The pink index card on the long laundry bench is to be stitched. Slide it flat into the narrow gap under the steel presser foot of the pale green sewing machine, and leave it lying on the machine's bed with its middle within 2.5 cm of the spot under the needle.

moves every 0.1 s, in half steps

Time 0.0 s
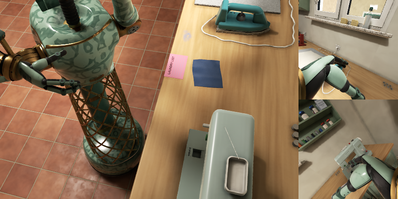C555 R445623359587516546543519412081t513490603i518589604m503590605e352645364 L527635459548549427416501446081t513510603i518411604m503411605e471607429

R500500503t503499500i500499500m500499500 L500500503
Rt519498499i500498500m500491500
Ri500497500
Rt519499498i500494501
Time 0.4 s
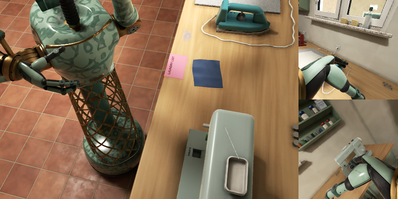C555 R445623359587516546543519412081t529488602i518586605m503582605e352645364 L527634459548549427416501446081t513510603i518411604m503411605e471608429

Rt517500496i500494501
Rt516500496
Rt515501495
Rt513501496
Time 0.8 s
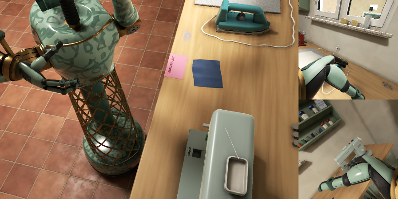C555 R445623359587516546543519412080t548489598i518581605m503581605e352645364 L527634459548549427416501446081t513510603i518411604m503411605e471608429

Rt514502494
Rt513502494
Rt514503493
Rt513502492
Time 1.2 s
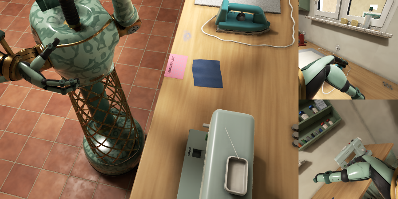C555 R445623359587516546543519412077t564491590i518581605m503581605e352645364 L527634459548549427416501446081t513510603i518411604m503411605e471608429

Rt513503491
Rt514504489
Rt513505489
R501500504t512505488
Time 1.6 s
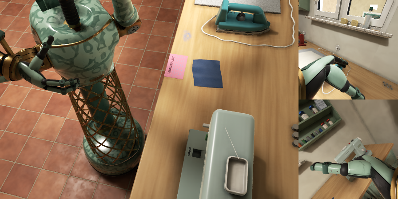C555 R445623359587516546543519412072t581496577i518581605m503581605e352645364 L527634459548549427416501446081t513510603i518411604m503411605e471608429

R502500506t511506487
Rt510506487
Rt509505488
Rt507505488
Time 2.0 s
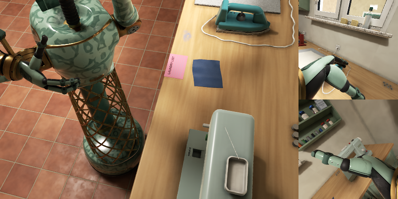C555 R446623360587516546543519412066t593502562i518581605m503581605e352645364 L527634459548549427416501446081t513510603i518411604m503411605e471608429

Rt507506488
Rt506507487
Rt505507487e503504495
Rt505507486e506510489
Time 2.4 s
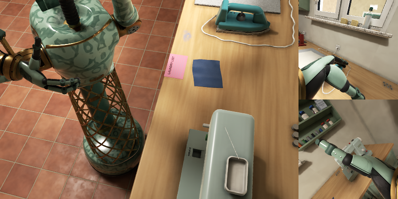C555 R446623360587516546543519412058t601510546i518581605m503581605e353645364 L527634459548549427416501446081t513510603i518411604m503411605e471607429

Rt504506487e508510488
Rt502504490e508510488
Re509512487
Re509512487
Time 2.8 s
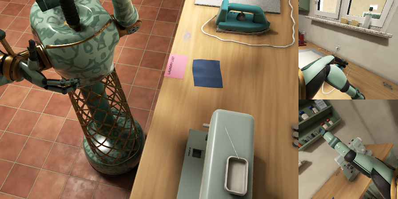C555 R446623360587516546543519412052t603516535i518581605m503581605e354648361 L527634459548549427416501446081t513510603i518411604m503411605e471608429

Re511512485
Re513514484
R504500507497498500500e515512484
R524498519489492499500
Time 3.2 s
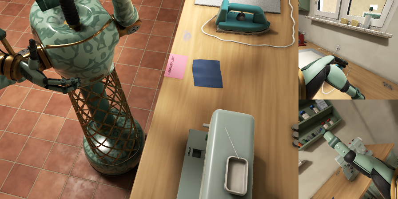C555 R446623360587516547544518412053t603516534i518581605m503581605e357650358 L527634459548549427416501446081t513510603i518411604m503411605e471607429

R546498529477486498500
R560498536472484498500 L503502503
R564500537470482499500
R564502540470482499500
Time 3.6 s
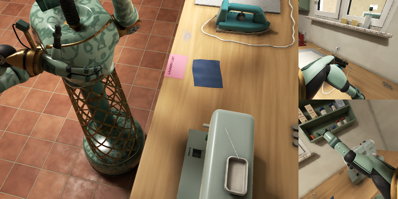C555 R459623368580527554556499417053t603516534i518581605m503581605e367646352 L527635459548549427416501446081t513510603i518411604m503411605e471608429

R559504541469482498500
R556508544469482498500
R555514545472482498500
R553520546472482498500
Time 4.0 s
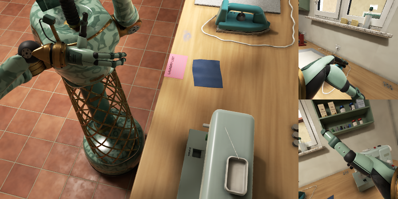C555 R472626377573538557566481428053t603516534i518581605m503581605e379642349 L527635459548549427416501446081t513510603i518411604m503411605e471608429

R552526548469482498500
R549532550469482498500e560498493
R547536552472482498500
R544538551472482498500
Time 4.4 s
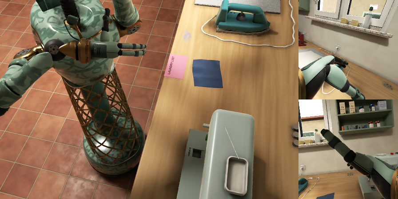C555 R483634388565550556575465444053t603516534i518581605m503581605e392641348 L527635459548549427416501446081t513510603i518411604m503411605e471608429

R542542551470482499500
R540544550470482499500 L497500503
R538544547470482499500
R536546545469482498500
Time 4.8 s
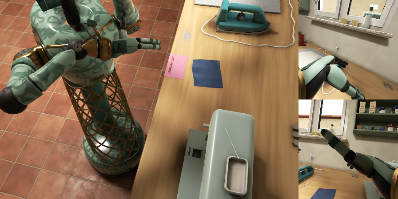C555 R492644398558563552581454464053t603516534i518581605m503581605e405640349 L527635459548549427416501446081t513510603i518411604m503411605e471607429

R535548544470482496500e554512511
R534550542472482498500e553514512
R532550541470482499500e550508518
R534550539470482499500
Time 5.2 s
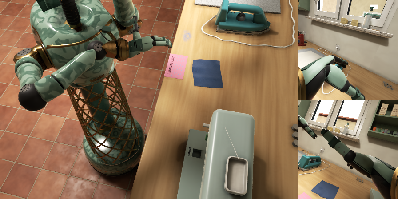C555 R500656407552573544584448487053t603516534i518581605m503581605e416642352 L527635459548549427416501446081t513510603i518411604m503411605e471607429

R536552538472482498500
R536552535470482496500
R536552532469482498500
R536552530470482499500
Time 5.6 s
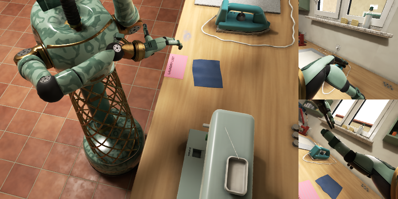C555 R509668414547582533584447512053t603516534i518581605m503581605e427642359 L527635459548549427416501446081t513510603i518411604m503411605e471608429

R538554528470482499500
R538554528470482496500e546504545
R539552527472482498500e545504549
R534546524475486498500e539498551
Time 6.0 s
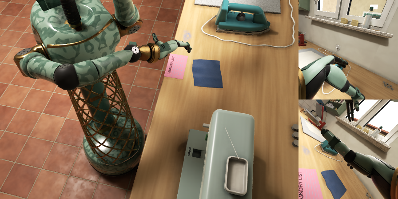C555 R518680420544587521580451534053t603516534i518581605m503581605e436642368 L527635459548549427416501446081t513510603i518411604m503411605e471607429

R527538519480488499500e529494549
R512520511489494499500
R500504503
hold
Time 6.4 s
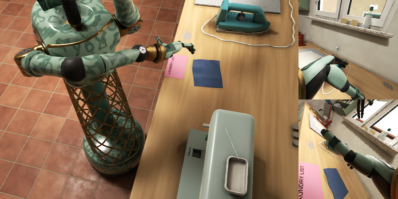C555 R521683422544588516578453541053t603516534i518581605m503581605e440641375 L527635459548549427416501446081t513510603i518411604m503411605e471608429

hold
hold
hold
R496500501
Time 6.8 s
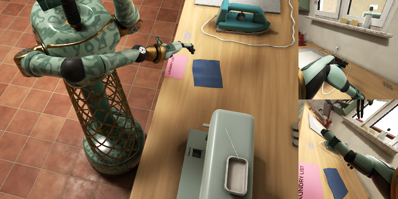C555 R521683422544588517578453541053t603516534i518581605m503581605e440641375 L527635459548549427416501446081t513510603i518411604m503411605e471607429

R493500501
hold
hold
hold
hold
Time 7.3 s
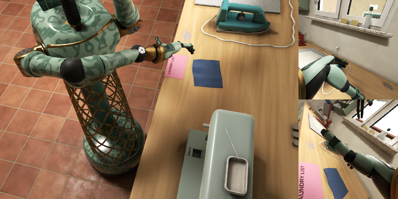C555 R521683422544588517578453541053t603516534i518581605m503581605e440642374 L527635459548549427416501446081t513510603i518411604m503411605e471608429

R497506500 L496504501
R497518500e501516504 L496516501e503518500
R496534501e501532504 L497532500e504536499
R496546501e501546502 L497546500e506542500
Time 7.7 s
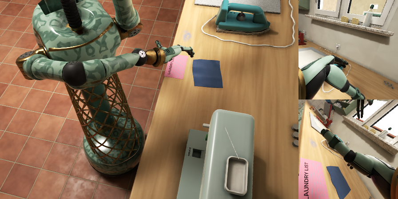C555 R521689421544588517578453541053t603516534i518581605m503581605e440646374 L527640459548549427416501446081t513510603i518411604m503411605e471611429

R496550501e504550499 L497550500e504540502
R496546501e503546500 L497546503e503540503
R496542501e503542503 L497540503e503542500
R496536501e500536506 L496536501e503542497
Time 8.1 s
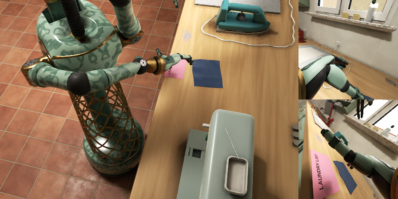C555 R521699421544588517578453541053t603516534i518581605m503581605e440656373 L527650459548549427416501446081t513510603i518411604m503411605e471620429

R496524501e499522508 L497524500e502538496
Re499508508 Le503520497
L496500501
hold
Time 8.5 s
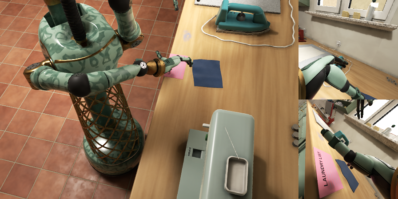C555 R521701421544588517578453541053t603516534i518581605m503581605e440659374 L527652459548549427416501446081t513510603i518411604m503411605e471625429

hold
hold
R496522501
R493540501499498498500
R493540501
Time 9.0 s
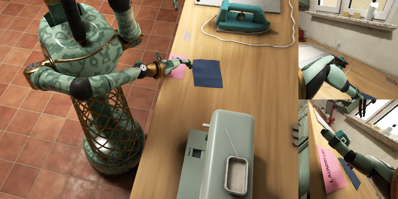C555 R520705422544588517578453541053t603516534i518581605m503581605e441664372 L527652459548549427416501446081t513510603i518411604m503411605e471625429

R494530500
R496522501
R493518501
R477510504
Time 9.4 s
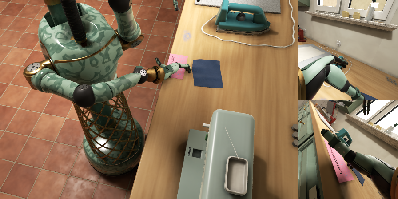C555 R519711422545588517578453542053t603516534i518581605m503581605e440670370 L527652459548549427416501446081t513510603i518411604m503411605e471625429

R458504507
R451502508
R457498508i500498500
R476488505i500497500m500499500e492498491
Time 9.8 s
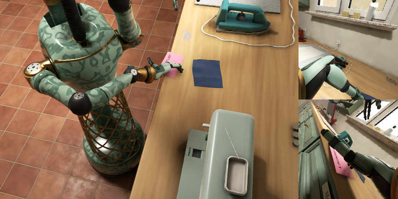C555 R511711423545588517578453541053t603516534i518581605m503581605e438672365 L527652459548549427416501446081t513510603i518411604m503411605e471625429

R491478502i500497500
R500468500i500499500
R501464502i500501500
R498476501i500502500
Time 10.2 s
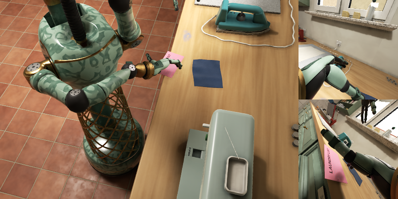C555 R511705423544588516578453542052t603516534i518579605m503581605e437666366 L527652459548549427416501446081t513510603i518411604m503411605e471625429

hold
hold
hold
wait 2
R499500498
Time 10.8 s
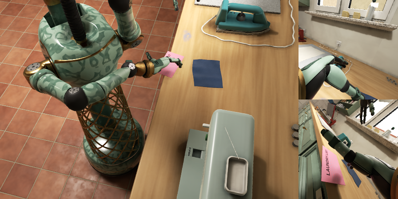C555 R511704423544588517578453542052t603516534i518581605m503581605e437665366 L527652459548549427416501446081t513510603i518411604m503411605e471625429

hold
hold
hold
R489496502526514509500t491489526i500491500m500492500
R481494503550530518500t473482548i500488500m500488500
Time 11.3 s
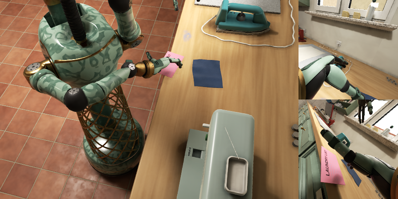C555 R510703423542587525583452529054t600510547i518576605m503577605e436670363 L527652459548549427416501446081t513510603i518411604m503411605e471625429

R479492500560534520500t449483559i500488500m500488500
R479492500560532520500t428493547i500488500m500488500e489568478
R479492500561532521500t432503526i500495500m500495500
R480492501561530521500i500495500m500495500
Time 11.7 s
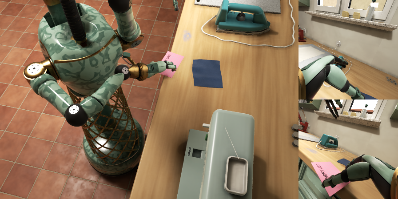C555 R506701424538578550591460492055t533497603i518564605m503565605e433681360 L527652459548549427416501446081t513510603i518411604m503411605e471625429

R480492501561528521500t480509501i500496500m500496500
R480490501561528524500t494509500e487558500
R479492500562526526500t498510500i500498500
R479494500562524526500t499512500
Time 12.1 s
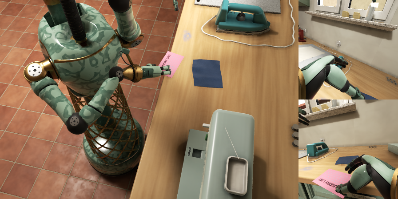C555 R502698424539556573591489460040t513508605i518561605m503561605e430693360 L527652459548549427416501446081t513510603i518411604m503411605e471625429

R479496500560524527500t500504500i500497500m500498500
R479498500560522530500t501515497i500489497m500494498e488544510
R477500501559522531500t500504500i500501500m500501500e489546515
R474502501557522535500t501513498i500495499m500497499e489544518
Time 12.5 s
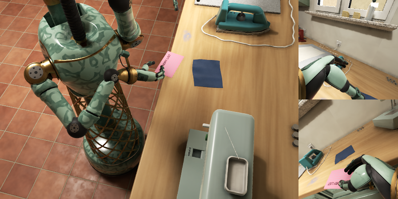C555 R498697424544528585580531448023t513520603i518554604m503557604e427703362 L527652459548549427416501446081t513510603i518411604m503411605e471625429

R469508501557522538500t500498501i500507501m500503501
R466512500552522539500
R466514498551522541500i500505501
R468518496551524543500e487532519
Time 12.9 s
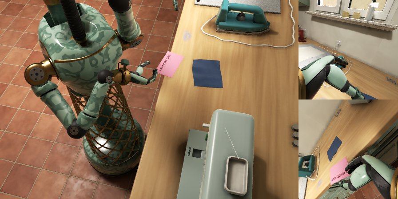C555 R492699424554507584556571458028t513519604i518560605m503560605e424711365 L527652459548549427416501446081t513510603i518411604m503411605e471625429

R471524494546526547500e491530523
R477526491543528550500e497524521
R481530490542528551500
R487530491538526550500
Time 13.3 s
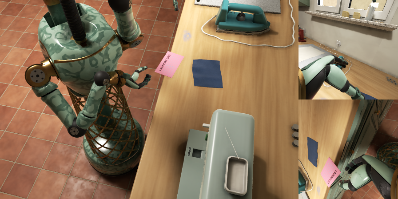C555 R487704422569503572517596480029t513518604i518561606m503560605e423717370 L527652459548549427416501446081t513510603i518411604m503411605e471625429

R506522500527520537500
R527514513517514522500
R540508521
R542504522501502502500
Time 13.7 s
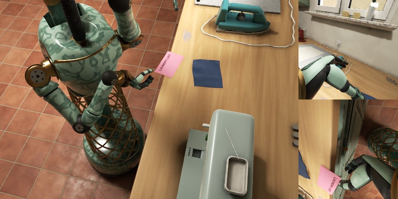C555 R492708423576507565496600494029t513518604i518561606m503560605e427717374 L527652459548549427416501446081t513510603i518411604m503411605e471625429

R538500520500500500500
R531500518e524478506
R518500511e514482498
hold
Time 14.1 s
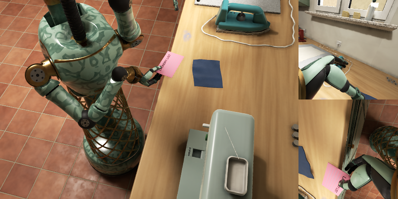C555 R500708427576507565496600494029t513518604i518561606m503560605e432713376 L527652459548549427416501446081t513510603i518411604m503411605e471625429

hold
hold
hold
Rt500505500i500494500m500495500
hold
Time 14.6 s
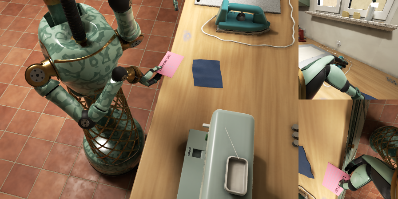C555 R500708427576507565496600494025t513520604i518558606m503558605e432713376 L527652459548549427416501446081t513510603i518411604m503411605e471625429

Rt500505500i500494500m500495500
Rt500504500i500494500m500495500
Rt500504500i500494500m500495500
Rt500504500i500494500m500495500
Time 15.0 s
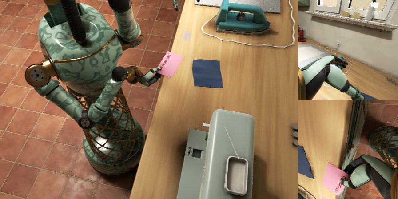C555 R500708427576507565496600494013t513525604i518551606m503552605e432713376 L527652459548549427416501446081t513510603i518411604m503411605e471625429

Rt500504500i500493500m500495500
Rt500504500i500493500m500495500
Rt499504500i500493499m500495500
Rt499505500m500495500
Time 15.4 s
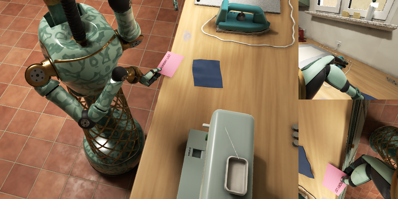C555 R500708427576507565496600494002t513530605i518543606m503546606e432713376 L527652459548549427416501446081t513510603i518411604m503411605e471625429

Rt500505500m500495500
Rt500502499i500498499m500499499
Rt501508497i499493498m500498498
Rt502514494i499489495m500497497
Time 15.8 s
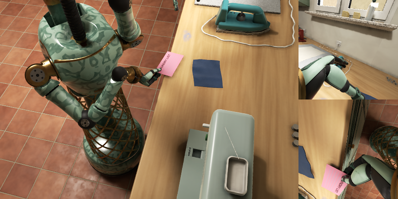C555 R500708427576507565496600494000t513532604i518542605m503544605e432713376 L527652459548549427416501446081t513510603i518411604m503411605e471625429

R497492500500504500500t502516494i499489495m500496498
R496480501500508500500i499488495m501495498e511480491
R494468502500512500500e517466483
R493462504500514500500i497490496e520458483
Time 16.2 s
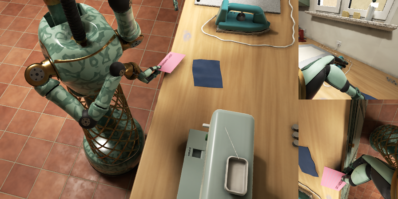C555 R499703427580507559495600494000t513532604i522539605m504544605e434709374 L527652459548549427416501446081t513510603i518411604m503411605e471625429

R494470502500512500500t502516494e516468491
R497486503e507486496
hold
hold
hold
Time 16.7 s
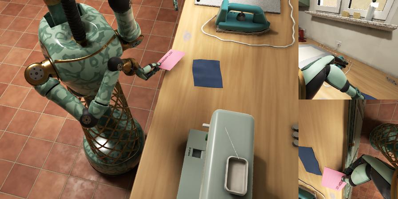C555 R499700427582507556495600494000t512532604i520540605m504544605e436705373 L527652459548549427416501446081t513510603i518411604m503411605e471625429

R502492475506512500500e494486481
R508482448510522502500e489480469
R513478433513528502500
R515478429514532504500t504516494
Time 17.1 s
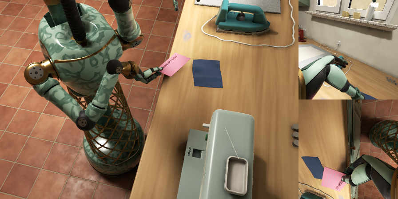C555 R502697417589505545493600502000t512532604i520540605m504544605e434702368 L527652459548549427416501446081t513510603i518411604m503411605e471625429

R514478427514534504500
R514476427513534502500
R514476427513534502500e490482479
R515478426514534504500e490474477
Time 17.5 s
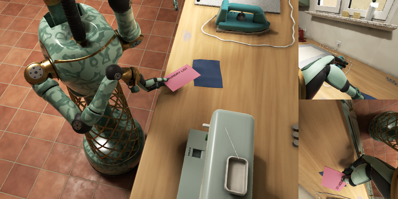C555 R506692398598505519492599515000t513532604i520540605m504544605e431698363 L527652459548549427416501446081t513510603i518411604m503411605e471625429

R513480423513534502500
R507482420511534501500
R502488419507536499500
R496494416504536499500
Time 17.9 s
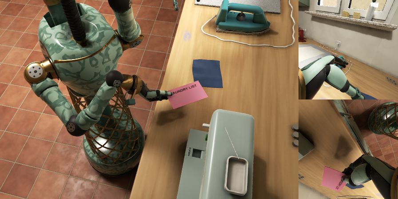C555 R508689382600505496496597524000t513532604i520540605m504544605e429696360 L527652459548549427416501446081t513510603i518411604m503411605e471625429

R491496413503536500500
R489500411500536500500
R488502410500536500500e480486480
R489502411500536500500t505517493i497490495e481484482
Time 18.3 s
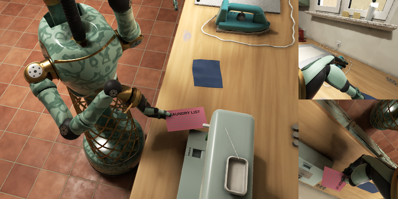C555 R506689361595506470502597526000t513532604i520540605m504544605e425694356 L527652459548549427416501446081t513510603i518411604m503411605e471625429

R492502414499536498500
R497506423499534498500
R511514448500526500500
R523522475500516500500
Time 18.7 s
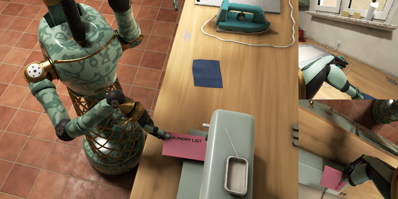C555 R507690344585506448508597524000t514532604i521540605m504544605e424692355 L527652459548549427416501446081t513510603i518411604m503411605e471625429

R526520491500508500500
R524514498498504501500
hold
hold
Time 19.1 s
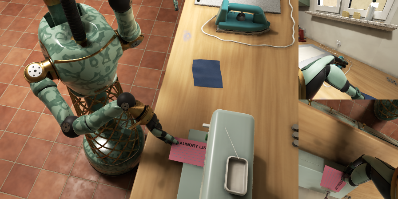C555 R512693342583506445509597523000t514532604i521540605m504544605e428691357 L527652459548549427416501446081t513510603i518411604m503411605e471625429

R496500501i496488494
hold
R498500501t503512496i497490496m500496498
Rt502504499i501496499m500499500
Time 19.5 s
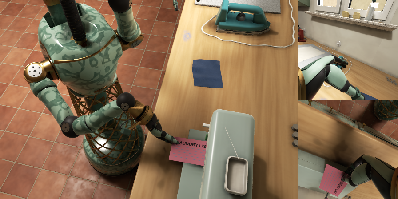C555 R512694342583506445509597523000t513532604i517542605m504544605e428691357 L527652459548549427416501446081t513510603i518411604m503411605e471625429

Rt501499500i503499500m500501500
Rt500498500i502501500m500503500
Rt500497500i501503501m500504500
Rt501497500i502507502m500505500
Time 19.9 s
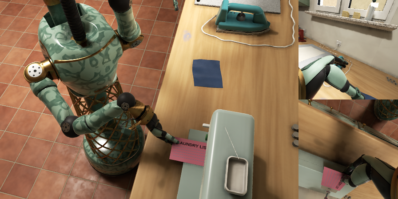C555 R512694342583506445509597523002t513529605i520541605m504546605e428691357 L527652459548549427416501446081t513510603i518411604m503411605e471625429

Rt500488499i501516498m500512500
Rt500482500i501525500m500518500
Rt499486500i499517499m499515500
Rt499493500i498512500
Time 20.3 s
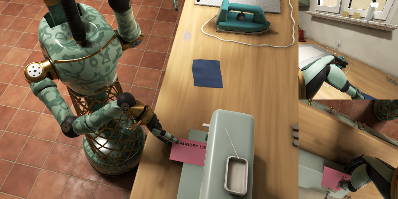C555 R512694342583506445509597523036t513514605i521563606m504563605e428691357 L527652459548549427416501446081t513510603i518411604m503411605e471625429

Ri497503499
hold
hold
hold
R494500500500498500500
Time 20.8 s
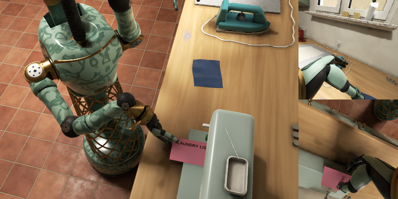C555 R512694342583506445509597523040t513513604i518566605m503566605e428691357 L527652459548549427416501446081t513510603i518411604m503411605e471625429

R483500499495492510500
R471500494490484519500
R465500490487480525500
R465500490485480526500
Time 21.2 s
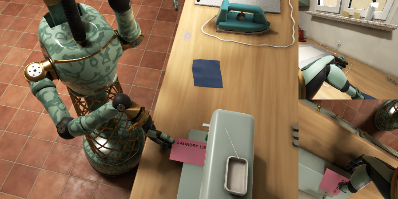C555 R507694341587513453495598517040t513513604i518566605m503566605e425689354 L527652459548549427416501446081t513510603i518411604m503411605e471625429

R467502492487480525500
R472504492487480525500
R478508490487480525500
R482512489487480525500
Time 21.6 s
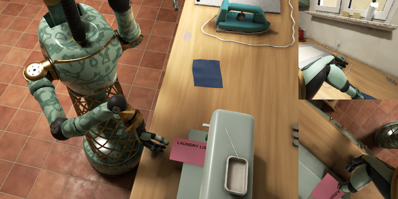C555 R501696339590526465474597505040t513513604i518566605m503566605e422685352 L527652459548549427416501446081t513510603i518411604m503411605e471625429

R487512491485480526500
R491514489486482523500
R501508492492488512500
R509502495498496504500
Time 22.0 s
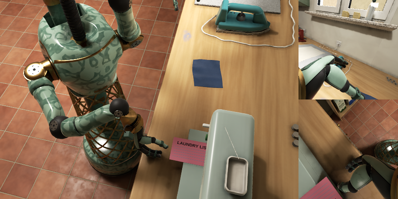C555 R500698337589537474460591492040t513513604i518566605m503565605e423682352 L527652459548549427416501446081t513510603i518411604m503411605e471625429

R519500497
R524500495
R527500495m500501500
R526500496
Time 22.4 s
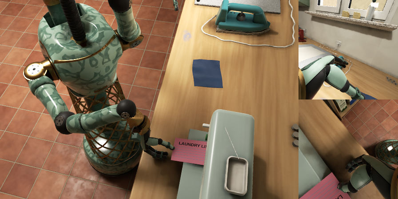C555 R506699336589537474459591492040t513513604i518566605m503565605e427680355 L527652459548549427416501446081t513510603i518411604m503411605e471625429

R524500495
R526500493
R524498495
R521496497
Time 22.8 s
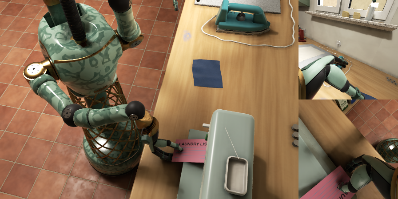C555 R512698335589538474459591492040t513513604i518566605m503565605e433677360 L527652459548549427416501446081t513510603i518411604m503411605e471625429

R521496497
R520498496
R515502495
R504502499
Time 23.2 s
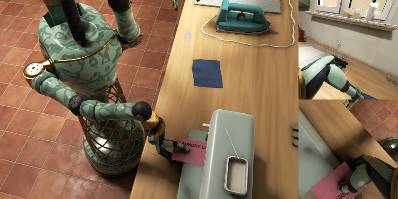C555 R517698334589537474460591492042t513511604i518566605m503566605e439673367 L527652459548549427416501446081t513510603i518411604m503411605e471625429

R487494503t500503500
R468484506
R451470511
R441458514t500501500e460508460
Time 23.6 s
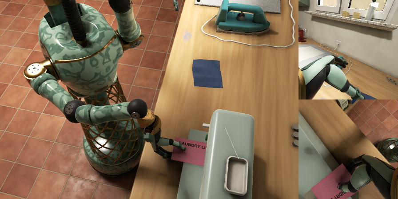C555 R512694335589537474460591492040t513513604i518566605m503566605e433675360 L527652459548549427416501446081t513510603i518411604m503411605e471625429

R438450517t500499500
R441446517t500499500
R446450515e462474477
R454460511e469468482
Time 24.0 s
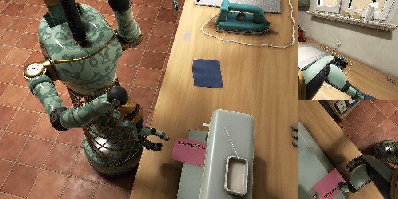C555 R500683338589537474460591492040t513513604i518566605m503566605e424673353 L527652459548549427416501446081t513510603i518411604m503411605e471625429

R471478506e478480490
Re496492498
R497498503
hold
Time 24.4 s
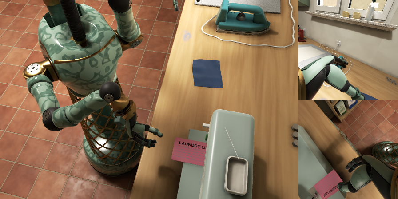C555 R496681339589537474460591492040t513513604i518566605m503566605e422670352 L527652459548549427416501446081t513510603i518411604m503411605e471625429

hold
hold
hold
R496498501
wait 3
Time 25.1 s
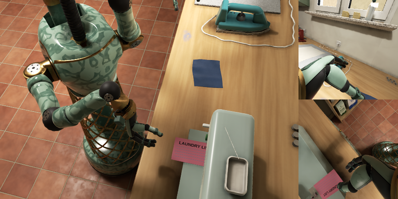C555 R496680339589537474460591492040t513513604i518566605m503566605e422670352 L527652459548549427416501446081t513510603i518411604m503411605e471625429

R506528500502502499500t500504500i500498500m500499500
R517556501506502498500t501516497i499490499m500495499
R521568500509502498500t500506500i500497500m500498500
R521566500509504498500t501517496i500489498m500493499
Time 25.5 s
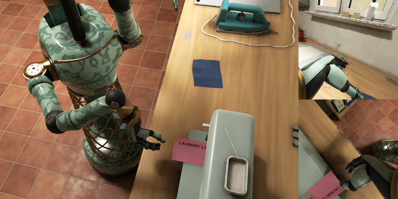C555 R500690339589537474461592496026t513522603i517560605m503563605e423675352 L527652459548549427416501446081t513510603i518411604m503411605e471625429

R518550500t499493502i500503501m500500501
R513530500t500492501i500504501
R506514500
Rt500495500m500501500
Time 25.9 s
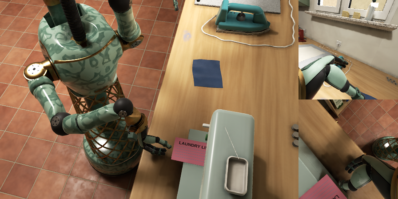C555 R503698338589537474461592498032t513517604i518562605m503563606e424679353 L527652459548549427416501446081t513510603i518411604m503411605e471625429

hold
hold
R500500500
R503502500
R508500501
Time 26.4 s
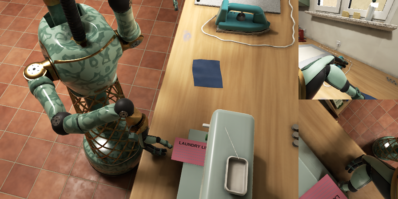C555 R504698338589537474461592498034t513516604i518563605m503563605e425679353 L527652459548549427416501446081t513510603i518411604m503411605e471625429

R511500498
R517500496
R519500494
R520498496
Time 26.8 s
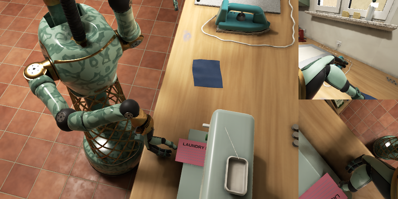C555 R508698337589537474461592498034t513516604i518563605m503563605e429678356 L527652459548549427416501446081t513510603i518411604m503411605e471625429

R520498496
R519496494
R516494494
R516494497
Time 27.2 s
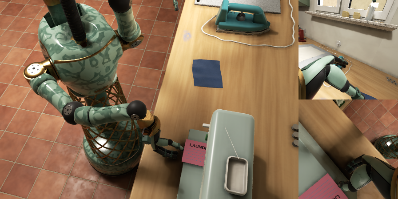C555 R513698336589538474461592498034t513516604i518563605m503563605e434675361 L527652459548549427416501446081t513510603i518411604m503411605e471625429

R513498497
R509500498
R504500499
hold
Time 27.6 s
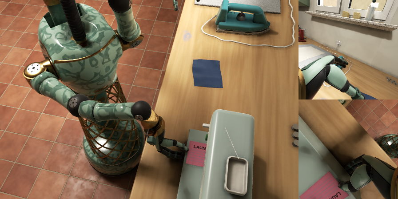C555 R516697335589537474461592498035t513515604i518563605m503563605e438673365 L527652459548549427416501446081t513510603i518411604m503411605e471625429

hold
hold
R487486503t500496501i500504500m500504500
R474470507t500486500i500512500m500513500
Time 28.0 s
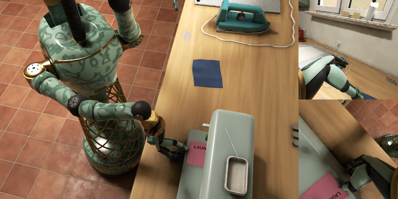C555 R516696335589537474461592498036t513515604i518564605m503564605e437672365 L527652459548549427416501446081t513510603i518411604m503411605e471625429

R457458511t500479500i500520500m500520500
R441454514t500478498i500521499m500523500
R432452516
R431450518i500507498e454496468
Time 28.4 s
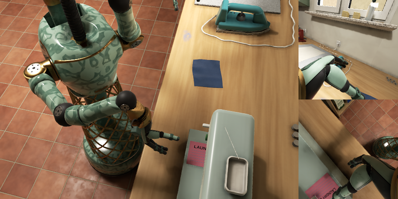C555 R505687338589537473461592498081t513492604i518587605m503587606e427671355 L527652459548549427416501446081t513510603i518411604m503411605e471625429

R438454517e465490478
R451464513t500499500e467480483
R470480508i500501500
hold
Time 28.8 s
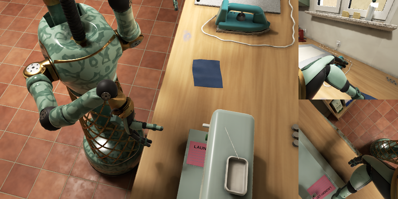C555 R494679340589537473461592498081t513489603i518589604m503590606e420668351 L527652459548549427416501446081t513510603i518411604m503411605e471625429

hold
hold
hold
hold
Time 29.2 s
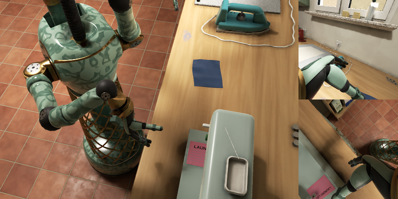C555 R495679340589537474461592498081t513489603i518589604m503590606e420668351 L527652459548549427416501446081t513510603i518411604m503411605e471625429

hold
hold
hold
hold
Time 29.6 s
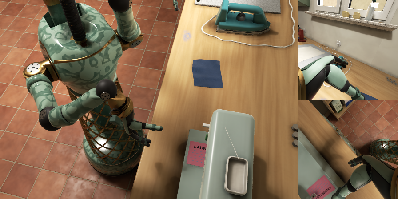C555 R494679340589537474461592498081t513489603i518589604m503590606e420668351 L527652459548549427416501446081t513510603i518411604m503411605e471625429

hold
hold
hold
hold
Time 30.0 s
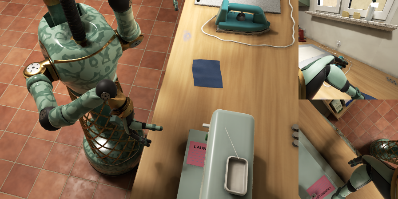C555 R494679340589537474461592498081t513489603i518589604m503590606e420668351 L527652459548549427416501446081t513510603i518411604m503411605e471625429

done
